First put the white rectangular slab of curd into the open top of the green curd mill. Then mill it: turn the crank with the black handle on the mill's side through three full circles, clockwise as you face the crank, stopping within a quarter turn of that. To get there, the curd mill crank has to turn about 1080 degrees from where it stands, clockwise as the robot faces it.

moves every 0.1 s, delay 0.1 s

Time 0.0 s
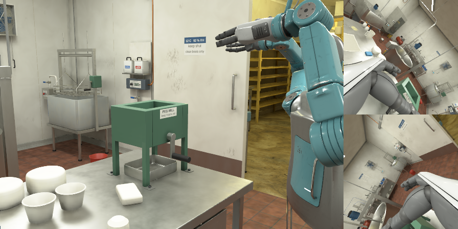C510 R565486609400496507506529595096t515488623i521606624m504606625e654515625 L547486476489503599596473512096t515512623i521394624m504394625e581540394

hold
R499503500 L500503500
R498509500e498509500 L499509500e499508498
R498517500e496519500 L498517500e498515498
R498523500500500499500e496525501 L497524500500500499500e497521497
R498525500e496526502 L498526500e497523496
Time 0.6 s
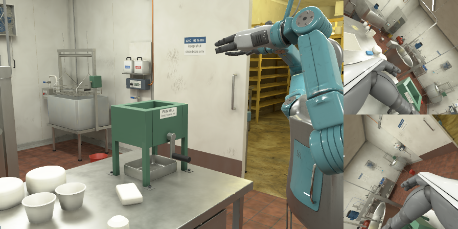C510 R564492609400496507506529595096t515488623i521606624m504606625e653519626 L547491476489504599595473512096t515512623i521394624m504394625e581543393

R500524500e495526502 L500524500e497523496
R500521500e496525501 L500521500e496520498
R500520500e496525500 L499520500e495519498
R500521500e496526500 L500521500e495520498
R501521500e496527501 L501521500e494520498
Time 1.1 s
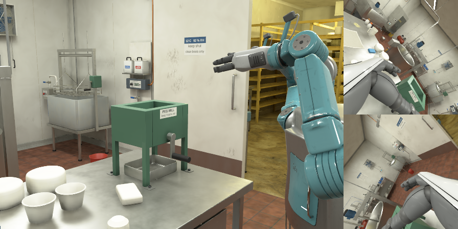C510 R564504609400497507506529595096t515488623i521606624m504606625e651533626 L546504476489504599595472512096t515512623i521394624m504394625e578555391

R502519500e496526500 L502518500e494518499
R502514500e497522498 L503512500e493513501
R503505500500500501500 L503505500500500501500
hold
hold
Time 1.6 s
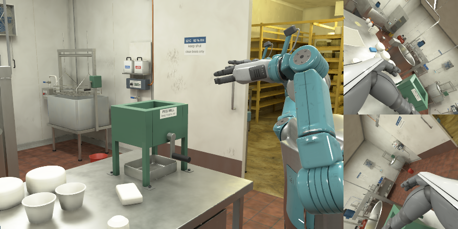C510 R565511609400496507505529595096t515488623i521606624m504606625e649545626 L547511476489503599596473512096t515512623i521394624m504394625e575563391

hold
hold
R493506498501493498500
R489510494502486496500
R485513492503481495500
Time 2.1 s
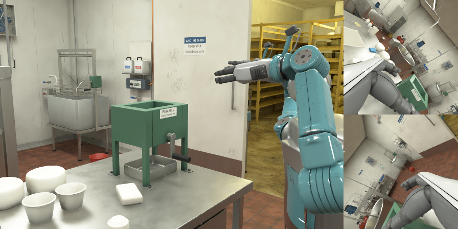C510 R563512608400498500499528596096t515488623i521606624m504606625e648546628 L547511476489503599596473512096t515512623i521394624m504394625e576563391

R482515490505478494500
R479517487506475494500
R477519484508473494500e463538516
R474520481509472495500e483530508
R473521478510471495500
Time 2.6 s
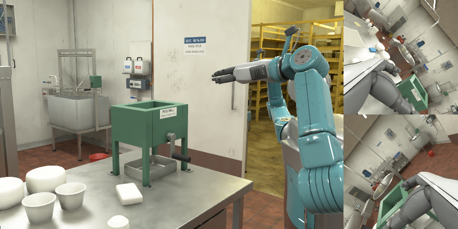C510 R553522599411511457459519589096t515488623i521606624m504606625e631565638 L547511477489503599596473512096t515512623i521394624m504394625e576563391

R473523476512471495500
R472525475513471495500
R471526473514472495500
R470527471515473495500
R470527468517474495500
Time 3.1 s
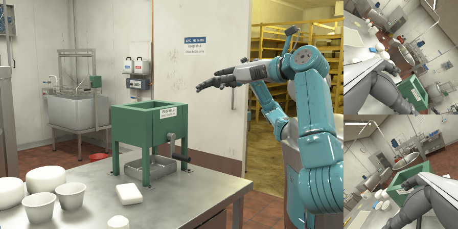C510 R539535583446533422419507559096t515488623i521606624m504606625e627570639 L547511476489503599596473512096t515512623i521394624m504394625e576563391

R469528466518474495500
R468529464519475495500
R468530463520476496500
R467530462522477497500
R466531461523478497500
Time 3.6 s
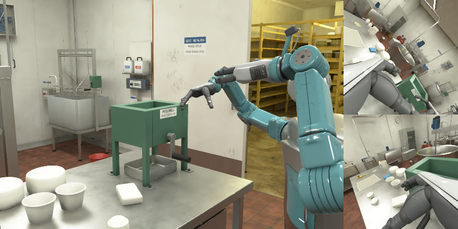C510 R524552564489564424401502516096t515488623i521606624m504606625e596571636 L547511476489503599596473512096t515512623i521394624m504394625e576563391

R464533460524480497500e439496464
R463534460524483498500
R461534463524485499500
R459535467524488500500
R457536470524490502500
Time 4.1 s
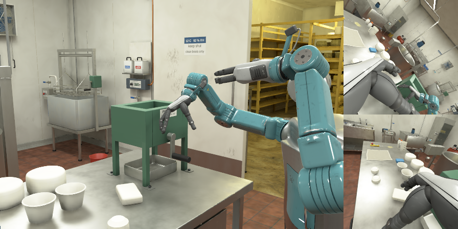C510 R505571545514591460402507483096t515488623i521606624m504606625e564569615 L547511476489503599596473512096t515512623i521394624m504394625e576563391

R456536473523492504500
R456537476523494506500
R456537478524495508500
R457535480523495510500
R460532483521496511500
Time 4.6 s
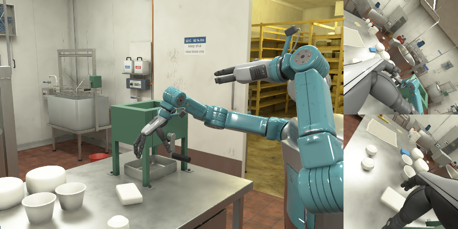C510 R481591533508600505404509474096t515488623i521606624m504606625e549567589 L547511476489503599596473512096t515512623i521394624m504394625e576563391

R465529487519496511500
R470525489517495511500
R476521491515495510500
R482516493512496509500
R489509496506497506500
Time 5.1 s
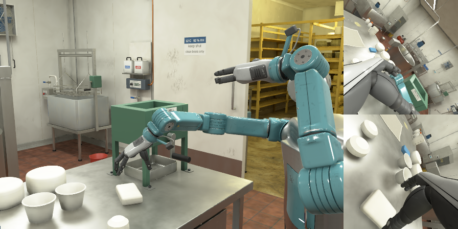C510 R465605527489592537406502467096t515488623i521606624m504606625e544569569 L547511476489503599596473512096t515512623i521394624m504394625e576563391

hold
R500501500500500501500
hold
hold
R497513507
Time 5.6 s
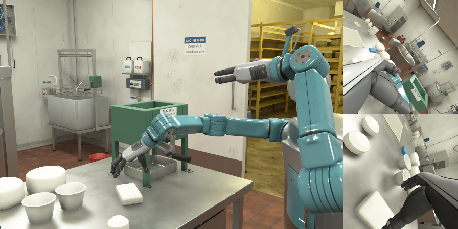C510 R463606527485590540406500466096t515488623i521606624m504606625e544570567 L547511476489503599596473512096t515512623i521394624m504394625e576563391

R495526514
R494535518499500499500
R493538518
R494536516
R495532515
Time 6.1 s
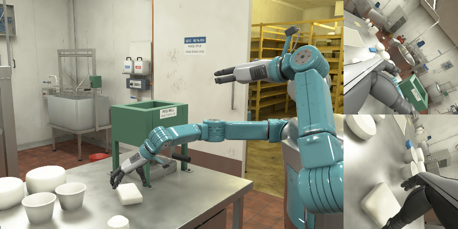C510 R460622534486591539406500466096t515488623i521606624m504606625e544577571 L547511476489503599596473512096t515512623i521394624m504394625e576563391

R496527512
R497521509
R498511505
R499504502
hold
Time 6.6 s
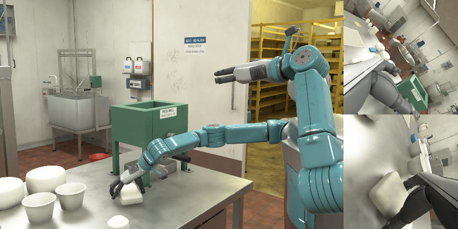C510 R458633539486591539406500466096t515488623i521606624m504606625e545583574 L547511476489503599596473512096t515512623i521394624m504394625e576563391

hold
Rt500502501i500498501m500497500
Rt500508501i500492501m500492500
Rt500511501i500489501m500488500
Rt500512500i500488500m500488500
Rt500512500i500489500m500488500
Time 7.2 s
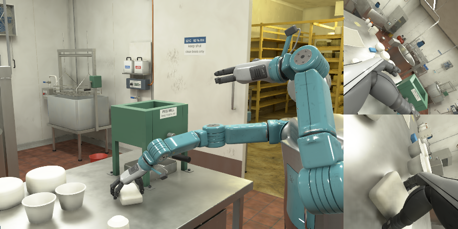C510 R458633539486591539406500466087t515496624i521597626m504598625e545583574 L547511476489503599596473512096t515512623i521394624m504394625e576563391

Rt500501500i500501500m500501500
Rt500506501i500499501m500501500
Rt500513501i500494501m500499500
Rt500516501i500491501m500496500
hold
Rt501515500i499489500m500494500
hold
Rm500494500
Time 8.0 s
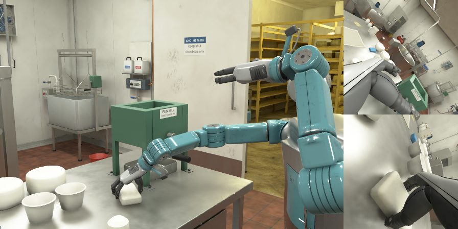C510 R458633539486591539406500466071t515505625i521590626m504591626e545583574 L547511476489503599596473512096t515512623i521394624m504394625e576563391

Rt501513500i500490500
Rt500514499i500489499m500494499
hold
hold
R501499500
R503495499
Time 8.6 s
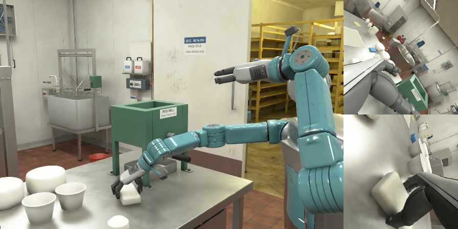C510 R458633539486591539406500466065t515508625i521587625m504588625e545583574 L547511476489503599596473512096t515512623i521394624m504394625e576563391

R505489497500501500500t501516499i500488500m500492500
R507483496501503501500
R510479494501503501500
R512474493501504500500
R514470493501505500500
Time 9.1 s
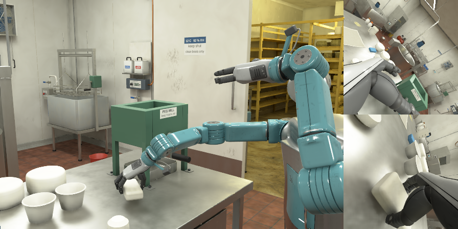C510 R462626537487590541405500469061t516509625i522585626m504585625e545580575 L547511476489503599596473512096t515512623i521394624m504394625e576563391

R517466492501505500500
R519464493502505500500
R521459494502506499500
R523456494502507499500t500513499i499492500m500496500
R524454496502508500500t499512499e501479495
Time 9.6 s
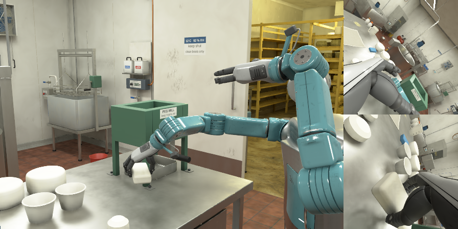C510 R472607534491589544402501479060t516510625i522584626m504585625e545570576 L547511476489503599596473512096t515512623i521394624m504394625e576563391

R524453499502508500500t499511499m500497499
R524452502502508500500i500493499
R524452504503507500500t499510499
R523453506503507500500e509466499
R522453509503508500500t499510500i499494500e515457500
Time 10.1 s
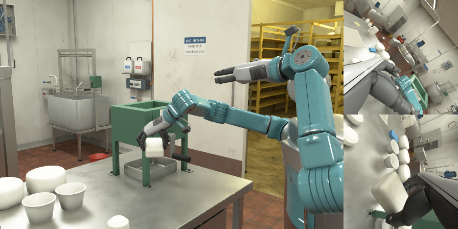C510 R485582535497587549400501493061t516509624i521585625m504585625e547557574 L547511476489503599596473512096t515512623i521394624m504394625e576563391

R520452513503508500500t499509500m500498500e519455501
R518453516502507501500t499508500i500495500e521456501
R515454520502507501500t499511499i500493500m500497500e524460503
R512455525502507501500t499515499i500490500m500495500e526462503
R507457530502507502500t499516498m500495499e525468504
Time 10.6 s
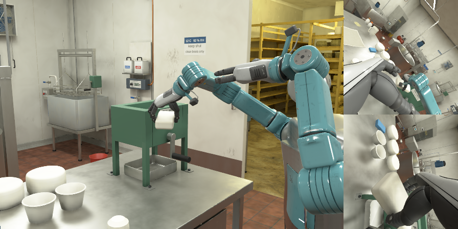C510 R495557544503585553400499507062t516509625i521585625m504586625e557535575 L547511476489503599596473512096t515512623i521394624m504394625e576563391

R503460534502507503500t499517498i499489499m500494499e520479507
R498465539501506503500e514488510
R494470542501505503500t500514499i499490499
R490475545501504504500t500511499i500493500m500496500
R487479546500504504500t499508500i500495500m500497500
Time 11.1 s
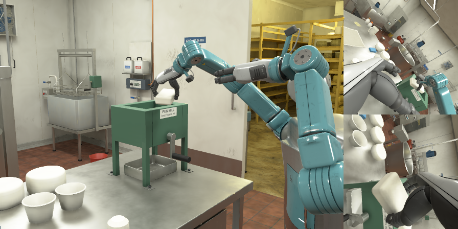C510 R495538565505584554402494518060t516510624i521584625m504585625e566524580 L547511476489503599596473512096t515512623i521394624m504394625e576563391

R484484547499504504500t499506500i500496500m500498500
R482488547499504504500t499505500
R481493544499504504500t499508500i499495500
R481497541499503504500t499514499i499492500m500496500
R483502536498503503500t500517498i499490499m500495499
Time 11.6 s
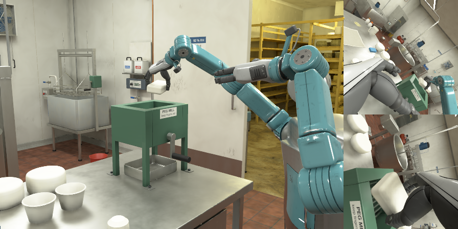C510 R485532589503586551404488525062t516508625i521585626m504585625e566526585 L547511476489503599596473512096t515512623i521394624m504394625e576563391

R485508531498503502500t500518498i500489499
R487512524498503502500m500494499
R490514518498502501500t500515499i500491500
R495509509t499512500i499493500m500496500
Rt499509500i499495500m500497500
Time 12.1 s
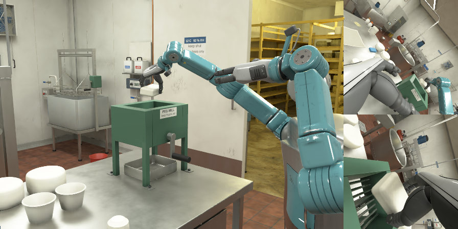C510 R478538603503588547406487531060t516509624i521584626m504585625e562531586 L547511477489503599596473512096t515512623i521394624m504394625e576563391

Rt499507500i500496500m500498500
Rt499509499i500494499m500497499
R500499500t500514498i500491499m500495499
Rt500517498i499490499
R499504501499501500500
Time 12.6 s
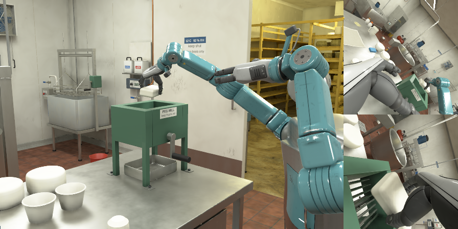C510 R477538604503588548406486530061t516509624i521584625m504585625e562532587 L547511477489503599596473512096t515512623i521394624m504394625e576563391

R497514505498502499500t500513499i499492500m500496499
R495524509498502498500t499510500i500494500m500497500
R495531508498502497500t499507500i500496500m500498500
R496533506497501497500t499506500i500497500m500499500
R497535503497501497500i500496500m500498500
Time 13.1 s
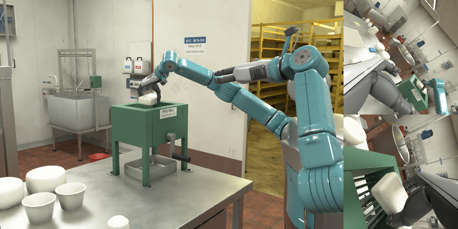C510 R476550607507589544406491534062t516508624i521585625m504585625e561535590 L547511477489503599596473512096t515512623i521394624m504394625e576563391

R499534503497501497500t499511499i500493500m500497499
R500532502498501497500t500516499i499490500m500495499
R500527501498501497500t500517498i499489499m500494499
R500524500498500498500
R500521500498500498500t500516499
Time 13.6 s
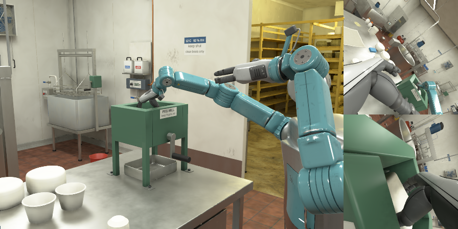C510 R475568608513591540407497536061t516509624i521585625m504585625e560542597 L547511476489503599596473512096t515512623i521394624m504394625e576563391

R501517501t500513499i500492500m500496500
R501510500499500499500t499509500i500494500m500497500
R501504499t499507500i500496500m500498500
Rt499505500i500497500
Rt499507500i500496500
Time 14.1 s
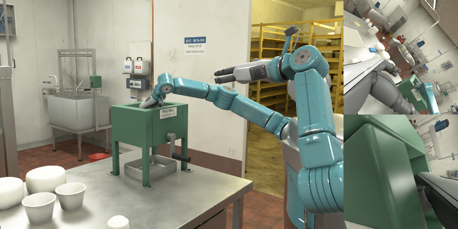C510 R475575608515591539407500536062t516509624i521585625m504585625e560545600 L547511476489503599596473512096t515512623i521394624m504394625e576563391

R500498500t500511500i499493500m500497500
Rt500516499i499490500m500495500
Rt500517498i499489499m500494499
R500499500t500508500i500495500m500497500
Rt500499500i501500500m500500499
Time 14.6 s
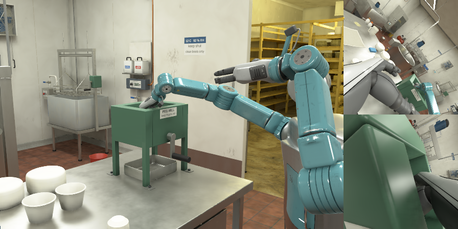C510 R475575608515591539407500536061t516509625i521585626m504585626e560546599 L547511476489503599596473512096t515512623i521394624m504394625e576563391

Rt500498500i500501500m500501500
Rt500498500i500502500m500502500
Rt500498500i500502500m500503500
Rt500498500i500503500m500503500
Rt499491500i500509500m500508500
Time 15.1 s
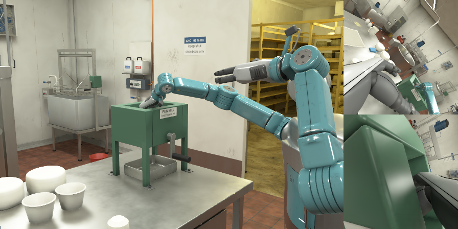C510 R475574608515591539407500536068t516505625i522588626m504589626e560545599 L547511476489503599596473512096t515512623i521394624m504394625e576563391

Rt499487500i500512500m500512500
Rt500490500
hold
hold
hold
R503488502499502501500t500504500i499495500m500495500
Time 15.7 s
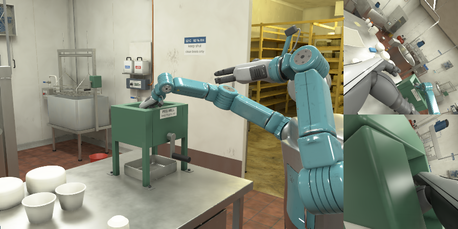C510 R475574608515591539407500536093t516493625i522601626m504601626e560545599 L547511476489503599596473512096t515512623i521394624m504394625e576563391

R507475505498503502500t499510500i499489500m500489500
R510465507497504503500t499511500i500490500m500489500
R511460509497505504500t500509500i500502500m500489500
R513455511496506505500t500509500m500488500
R516453511495507505500t500510500m500489500
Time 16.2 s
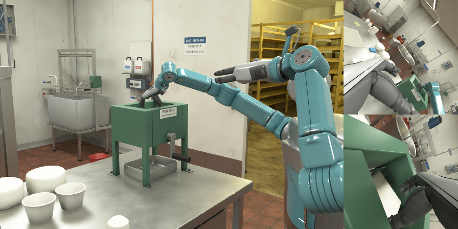C510 R479561611513593534409497541071t515504625i521592626m504588626e562540598 L547511476489503599596473512096t515512623i521394624m504394625e576563391

R521455510493509508500t500509500m500495500
R524460508492510511500t500500499i500498500
R526469505490510512500t501512498i500487500m500494498
R526477501489510512500t500502500i500497500m500498500
R527485497489511511500t500502500i500496499 L500500500
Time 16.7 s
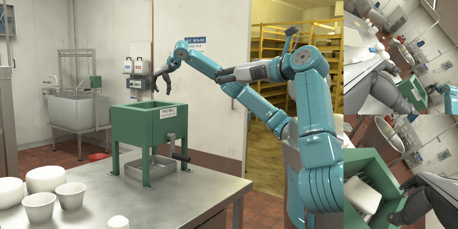C510 R490539615501598519418490556055t515515624i521592626m504578625e570532602 L547511476489503599596473512096t515512623i521394624m504394625e576563391

R528491495488511511500i500494499
R528496493487510511500i500490500
R528499492487510510500t500503499i500498500m500499499e524508524
R528502490486510509500t501518497i500492500m500494498e522508521
R528505489486510509500t500499500i500498500m500501500
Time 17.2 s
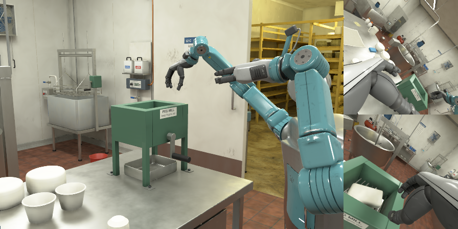C510 R504534611481598498433489574047t515518624i521582626m504577625e583534616 L547511477489503599596473512096t515512623i521394624m504394625e576563391

R527508489485510509500i500495500
R527510489485510508500
R526512488484510506500
R525514487484510505500
R525518487484510504500
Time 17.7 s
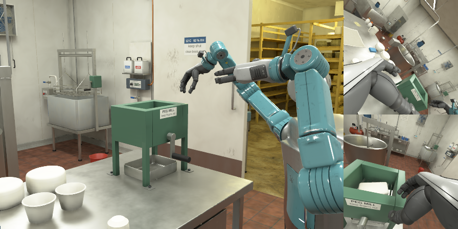C510 R518538604464590477449501586045t515517624i521577625m504577625e593543627 L547511476489503599596473512096t515512623i521394624m504394625e576563391

R524521487484510504500
R521523488483511502500
R518526488483511500500
R515530489484511499500
R513533490485511498500
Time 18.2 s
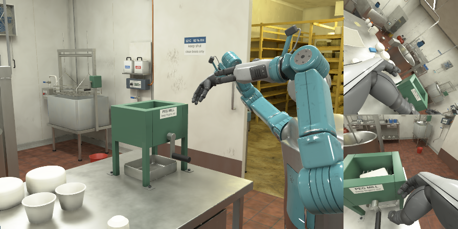C510 R530550597452578460466526591046t515517624i521577625m504577625e599553633 L547511476489503599596473512096t515512623i521394624m504394625e576563391

R509536491485512496500
R505538491485512494500
R502539492486512493500
R499540493487513493500
R496540493488514492500
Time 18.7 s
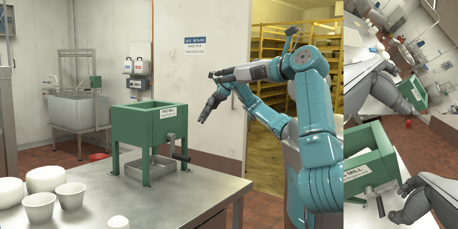C510 R534569592448570451489552585046t515517624i521577625m504577625e603563637 L547511476489503599596473512096t515512623i521394624m504394625e576563391

R494539492489514491500
R491537491490514492500
R488535490490514493500
R485531489490515494500
R483528488491515494500
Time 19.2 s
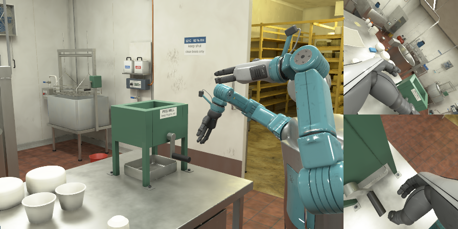C510 R530590587444567451519568571046t515517624i521577625m504577625e601566637 L547511476489503599596473512096t515512623i521394624m504394625e576563391

R483524488492513496500
R484520489493512498500
R487516491493511499500
R489512492494509500500e493495496
R493506495
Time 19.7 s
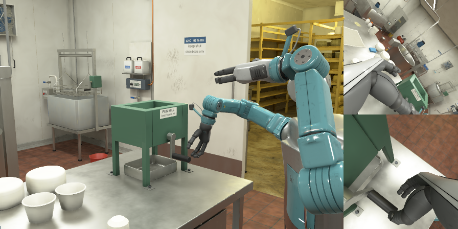C510 R521602581437564456540575553046t515517624i521577625m504578625e593565634 L547511476489503599596473512096t515512623i521394624m504394625e576563391

R498501499499501500500
hold
hold
R489510493t500502500i500497500m500497500
R479521486t500505500i500495500m500495500
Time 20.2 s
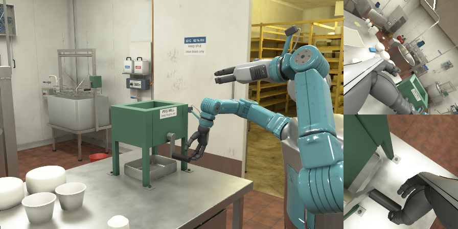C510 R519604580436563456542577549046t515517624i521577625m504578625e592564633 L547511476489503599596473512096t515512623i521394624m504394625e576563391

R474526482i500495500m500495500
R474525483i500495500m500495500
R478521486t500503500i500495500m500495500
R483517489501501501500t500503500i500495500m500495500
R490510493t500503500i500495500m500495500
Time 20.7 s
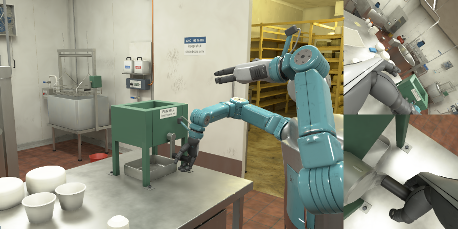C510 R507616572436563456542576549033t515522624i521570626m504570625e579562627 L547511476489503599596473512096t515512623i521394624m504394625e576563391

Rt500503500i500495500m500495500
Rt500503500i500494500m500495500
Rt499504500i500494500m500495500
Ri500494500m500495500
Rt500504500i500494500m500495500
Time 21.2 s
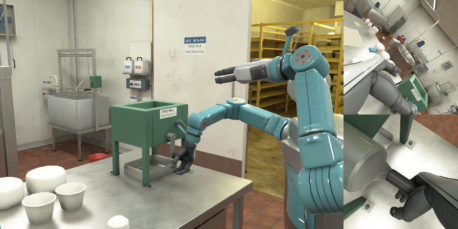C510 R504618570435563457542576549021t515526624i521561626m504562625e576562625 L547511476489503599596473512096t515512623i521394624m504394625e576563391

Rt500504500i500494500m500495500
Rt500504500i500494500m500495500
Rt500504501i500494500m500495500
Rt500504500m500495499
Rt500505500m500496500
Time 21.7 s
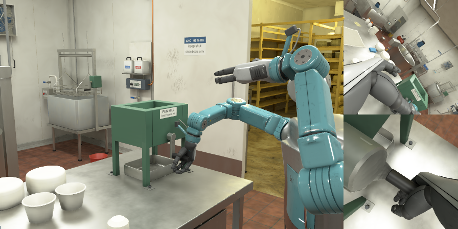C510 R504618570435563457542576549007t515532624i521553626m504555626e576562625 L547511476489503599596473512096t515512623i521394624m504394625e576563391

R499500499t500506500
R495503493t500506500
R490504486t500506500
R484499480t500504499i500498499m500499499
R478492474t501515494i499490496m500495497
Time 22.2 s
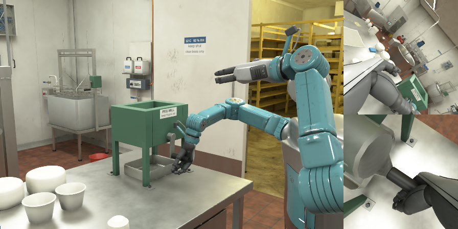C510 R503619568435563457542576549000t515539625i521551626m504551626e574562623 L547511477489503599596473512096t515512623i521394624m504394625e576563391

R472480467500500500500t502518493i499488495m500494497
R471467466t501511496i499490496m500496499e474478466
R477455472t501502499i499498499m500501500
R484449480t501501499i499499499m500501500
R491446489i500495498m500499500
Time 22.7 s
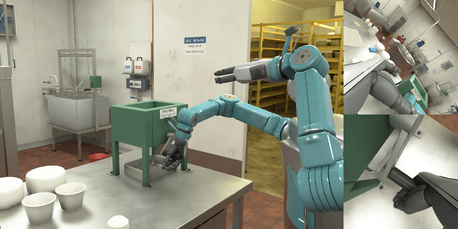C510 R493609556435561455540578548000t515542624i522551626m504549625e565556613 L547511477489504599596473512096t515512623i521394624m504394625e576563391

R500444499i500493498
R507449506t500502500i499491498
R511455510t501515494i497482493m501494497
R513460512t503528486i496471487m501490494
R514464514t503530483i497469484m501489493
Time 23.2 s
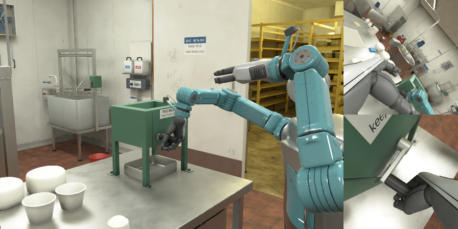C510 R493588556435562455541578547000t516545623i521555627m504548625e566549611 L547511477489503599596473512096t515512623i521394624m504394625e576563391

R516468515t504528483i497468484
R520467519t504529482i496468483m501491495
R523471523m501494496e517492511
R524477525t504529483e518495513
R524484525m500497498e518500515
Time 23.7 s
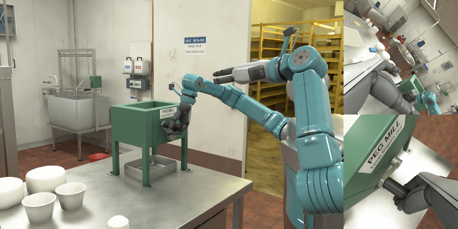C510 R499576564435562455541578548000t516547621i522554626m505540620e573546616 L546511476489503599596473512096t515512623i521394624m504394625e576563391

R525489527e518504516
R527493529e520507518
R527498529e522509519
R525504528e521511518
R524508527e521514518
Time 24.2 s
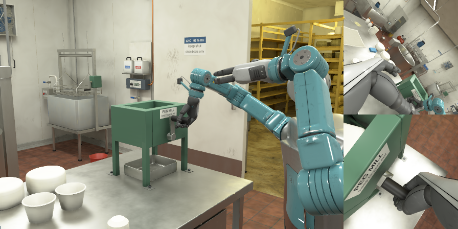C510 R508572573435562456541577548000t517546622i522552626m505539620e581548623 L546511476489503599596473512096t515512623i521394624m504394625e576563391

R523512526e521517518
R522516525e520519517
R520520523i495472485e519522516
R518524521e520522515
R516529520e521521514
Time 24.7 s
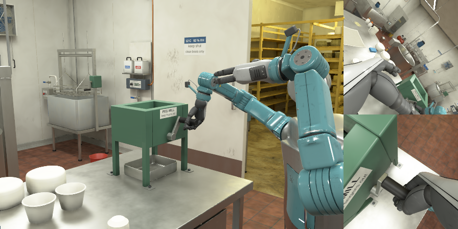C510 R516577583435563457541577549000t516545622i522551626m505539619e589555630 L547511476489503599596473512096t515512623i521394624m504394625e576563391

R514533517e520522513
R512537514e517524511
R508542510e515522509
R502547504e510517506
R495555497e503512502
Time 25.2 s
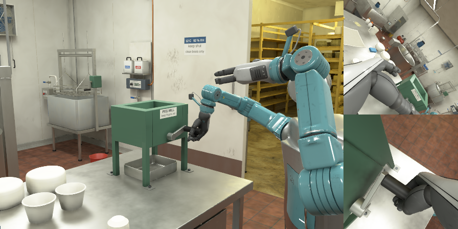C510 R521592588436564458542576550000t516546622i522550626m505539619e595564635 L547511476489503599596473512096t515512623i521394624m504394625e576563391

R488556488
R482551480
R476542472
R471535467
R465523460t504527484i496475486m500499500
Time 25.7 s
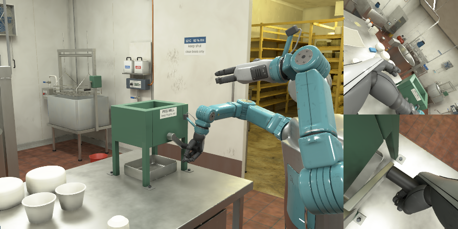C510 R514614580436564458542575550000t516547622i522550626m505538619e588564632 L548511477489503599596473512096t515512623i521394624m504394625e576563391

R462511456t502520489i497480490m499502502
R462495456t501513493i498485493m499504503e457484465
R465482459t500504497i500490496m498507505e462480462
R469469463t500496500i504494499m497512507
R474458468t499494501i505497500
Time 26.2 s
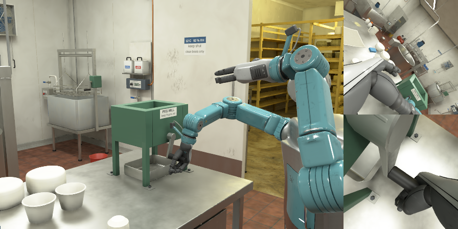C510 R498617562435562455540578548000t515547621i517554626m505537618e569560618 L547510477489504599596473512096t515512623i521394624m504394625e576563391

R482450477t498494501i500498500
R490446486i499495498m499504502
R499445497t500504498i499488496m500498499
R506448505t502520491i497478491m501493496
R511454510t504532483i495470485m502489493
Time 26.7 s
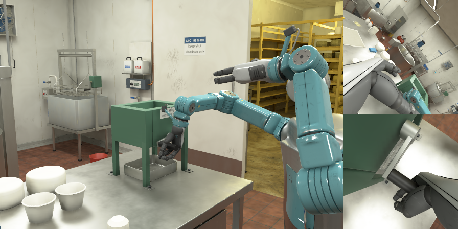C510 R491596554435561455541578547000t515542621i523555627m502548625e564551610 L547511477489503599596473512096t515512623i521394624m504394625e576563391

R513460512t504525486i497473486m502491495e511481501
R514465513t503516491i500477490m501493496e512484503
R515468514t501518490i498476489
R517474517t502526484i497469484m498490494
R522472521
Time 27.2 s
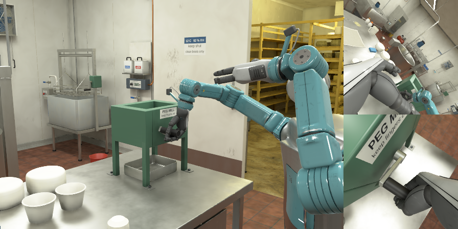C510 R496580560435561455541578547000t516548619i521555627m504544623e570546613 L546511476489503599596473512096t515512623i521394624m504394625e576563391

R525475524t504527485
R525481526
R525489526
R525494527t503529484m499495497
R522497524
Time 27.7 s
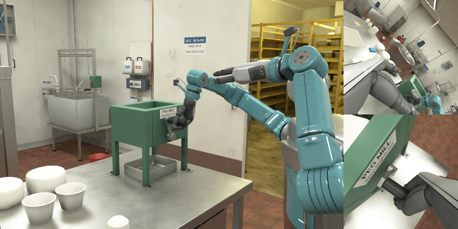C510 R504572569435562455541578548000t517546620i521553626m506541621e578546619 L546511476489503599596473512096t515512623i521394624m504394625e576563391

R518500520
R514501515
hold
hold
hold
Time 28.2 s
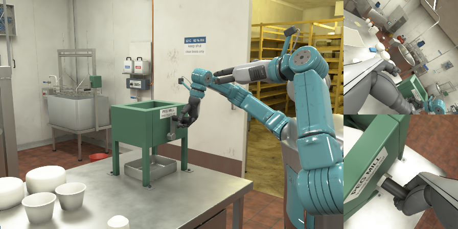C510 R508572574435562456541577549000t517546621i521552626m505540621e581547623 L546511476489503599596473512096t515512623i521394624m504394625e576563391

hold
R510501510
R513502513t504530484i496470484m500496497
R517506518
R521510524
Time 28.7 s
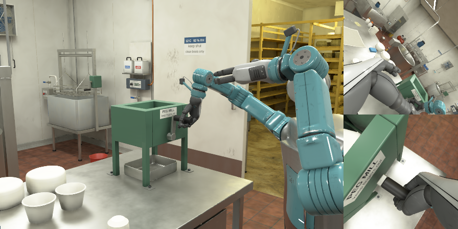C510 R510572576435563456541577549000t517546621i521552626m505540621e583548624 L546511476489503599596473512096t515512623i521394624m504394625e576563391

R523515526
R521519524
R520523522
R518528520t504532483
R515533518
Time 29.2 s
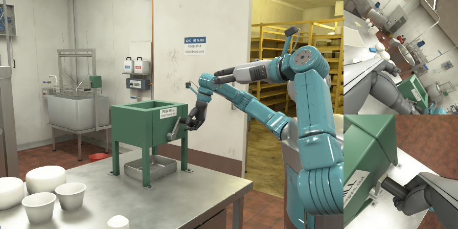C510 R517578584435562457541577549000t516545621i522550626m505539620e590556631 L547511476489503599596473512096t515512623i521394624m504394625e576563391

R513537515
R509543511
R505547506
R497556499e506513503
R491558490
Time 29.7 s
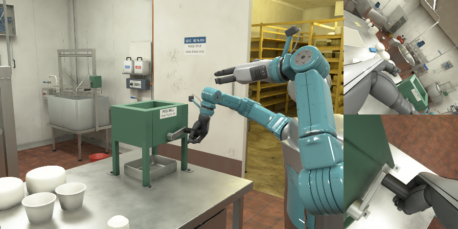C510 R521595588435563458542576550000t515546621i522550626m505540620e596564635 L547511476489503599596473512096t515512623i521394624m504394625e576563391

R484553482
R479546475m500498499
R473539469
R467528462
R463515457t504525485i496474486m500499500
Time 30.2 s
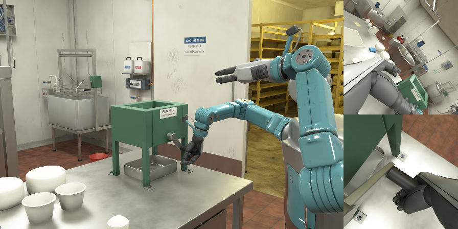C510 R512616578436564457542576550000t515549621i522551626m505539619e585564630 L548510477489504599596473512096t515512623i521394624m504394625e576563391

R462501455t503518489i497479490m499502501e455485464
R464486457t501511493i498484493m499504503e459481461
R468474461t500503497i500489496m498507505
R474462467t500495500i505495499m497511507
R481454474t499494500i506496499m497512507
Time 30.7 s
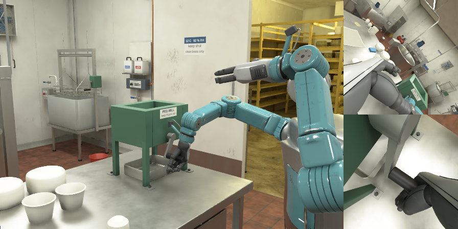C510 R496615560435561455540578548000t515547621i517554626m505537618e568558616 L547511477489504599596473512096t515512623i521394624m504394625e575563391

R488449484t498493501i500495498m497510506
R497446494t498495501
R505448503i499495498
R511454509t501513496i497486495m501496498e508479497
R514462513t503527488i496477489m502491495e512481502
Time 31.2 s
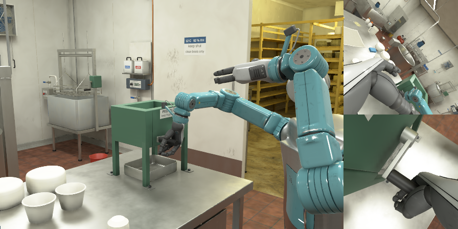C510 R491592554434561455540579547000t514541621i524552626m502548625e565550609 L547511477489503599596473512096t515512623i521394624m504394625e576563391

R515468515t505531482i495473485m502489493e511487504
R516471516t503521489i496478489m502492496
R516474516t502512493i499482492m501494497
R518478518t504522486i498473486m500490494
R523475522t505525485i499471485
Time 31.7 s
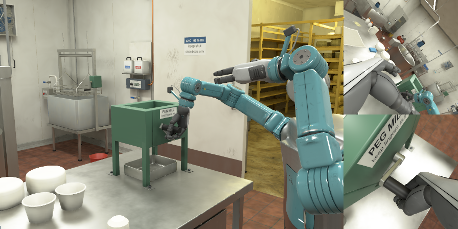C510 R497579561435561455540578547000t513549619i520553626m503546624e571545614 L546511476489503599596473512096t515512623i521394624m504394625e576563391

R525480524t505526485m501490494
R523486525t503528484i498470484
R524492526
R525496527
R525501528
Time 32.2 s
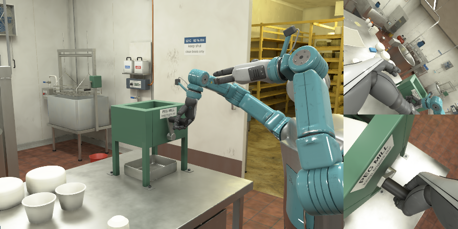C510 R505572570435561455540578548000t516547620i521553626m506544623e579546621 L546511476489503599596473512096t515512623i521394624m504394625e576563391

R525505528t504530484i496470484
R525511527
R523515526
R522519525
R521523523
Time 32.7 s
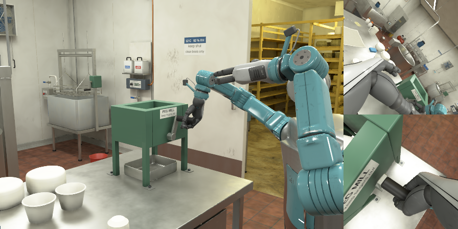C510 R514574580435562456540578549000t516545621i522551626m506543623e587552628 L546511476489503599596473512096t515512623i521394624m504394625e576563391

R519528521
R517533519
R514538516
R511542512
R506548507
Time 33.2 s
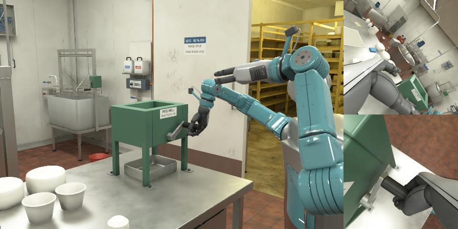C510 R520585587435562457541577550000t516545621i522549625m506543623e594561634 L547511476489503599596473512096t515512623i521394624m504394625e576563391

R499558501e507515504
R493559493e499509501
R487555484e488504497
R481550476e475500490
R476544470e466495484
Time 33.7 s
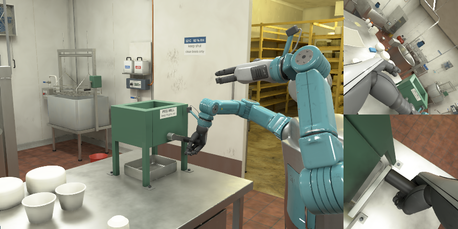C510 R517607584435563458541576550000t516547621i522550626m506544623e593565634 L548511476489503599596473512096t515512623i521394624m504394625e576563391

R469531462e458491477
R465518457t503523487i496477488m499495496e454489471
R469506461t501516492i497482492m499497498e460488471
R477498470t500508496i498488495m498501500e470487475
R486497481t500500499i500494498m499503501
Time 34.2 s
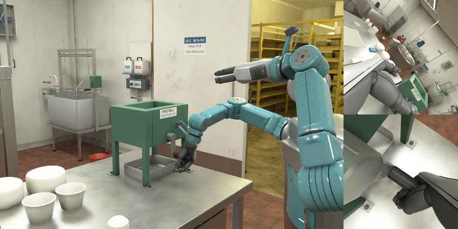C510 R504619569435561455540578548000t515548621i522551626m504545623e577561625 L547511477489504599596473512096t515512623i521394624m504394625e576563391

R493498488t499493501i501499500m499505502
hold
Ri499497499m499503502
hold
hold
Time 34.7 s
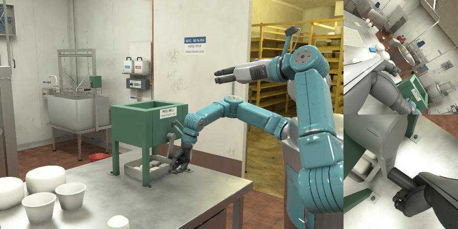C510 R500617565434561455540578548000t514543621i523551626m503549625e572559621 L547511477489503599596473512096t515512623i521394624m504394625e576563391

Rt499486503i502512503m499511503
Rt500466504i503536504m499536505
Rt501449500i501552499m500552501
Rt501459498i500542496m501538498
Ri497524494m502519496
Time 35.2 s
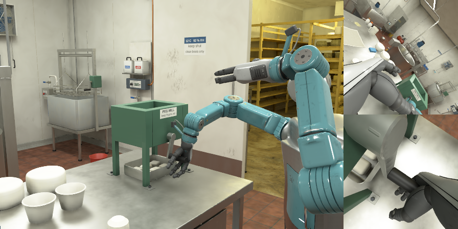C510 R500617565435562456540578549058t513510626i525582629m501583631e572559620 L547511477489503599596473512096t515512623i521394624m504394625e576563391

Ri497509497m502510497
Rt501498499
hold
Rt501500500m500501499
hold
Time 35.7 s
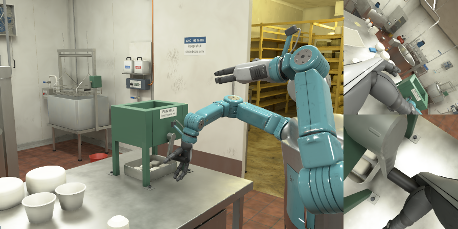C510 R500617565435562456540577549096t515487622i522604625m504606626e572559620 L547511477489503599596473512096t515512623i521394624m504394625e576563391

hold
R501503499
Rt500501500
R502503500
R507499503
R514493507
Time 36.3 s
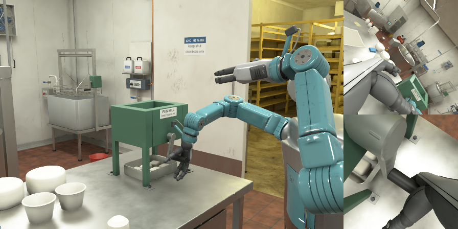C510 R500617565435562456540577549096t515488623i522604625m504606625e572559621 L547511476489503599596473512096t515512623i521394624m504394625e576563391

R520487512
R524483515
R529480517
R534479517
R540480517
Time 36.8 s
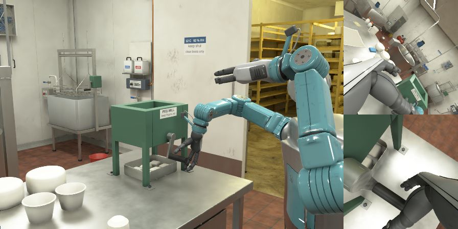C510 R513608572435563457541577549096t515488623i522604625m504606625e582559628 L547511476489503599596473512096t515512623i521394624m504394625e576563391

R545481516
R545483515
R542485513
R537488511
R531490509
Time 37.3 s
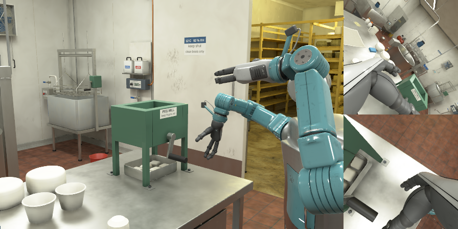C510 R536598581435562457541577549096t515488623i522605625m504606625e601567637 L547511476489503599596473512096t515512623i521394624m504394625e576563391

R519494505
hold
R500501500
hold
hold
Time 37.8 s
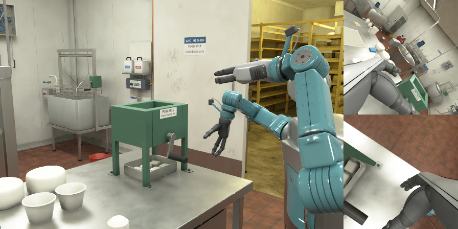C510 R542596583435563457542576549096t515488623i522605625m504606625e607571638 L547511476489503599596473512096t515512623i521394624m504394625e576563391

hold
hold
hold
hold
hold
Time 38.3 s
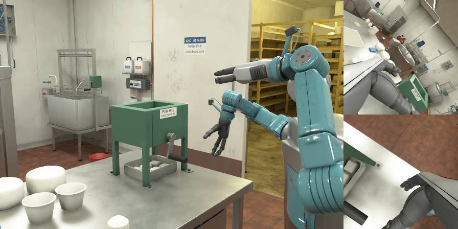C510 R542596583435563457542576549096t515488623i522605625m504606625e607571638 L547511476489503599596473512096t515512623i521394624m504394625e576563391

hold
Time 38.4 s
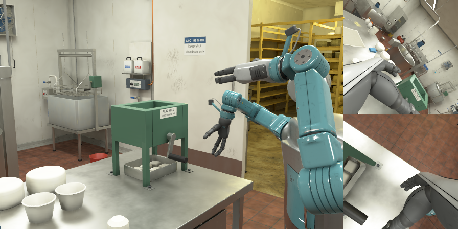C510 R542596583435563457542576549096t515488623i522605625m504606625e607571638 L547511476489503599596473512096t515512623i521394624m504394625e576563391

hold
hold
hold
hold
hold
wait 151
done
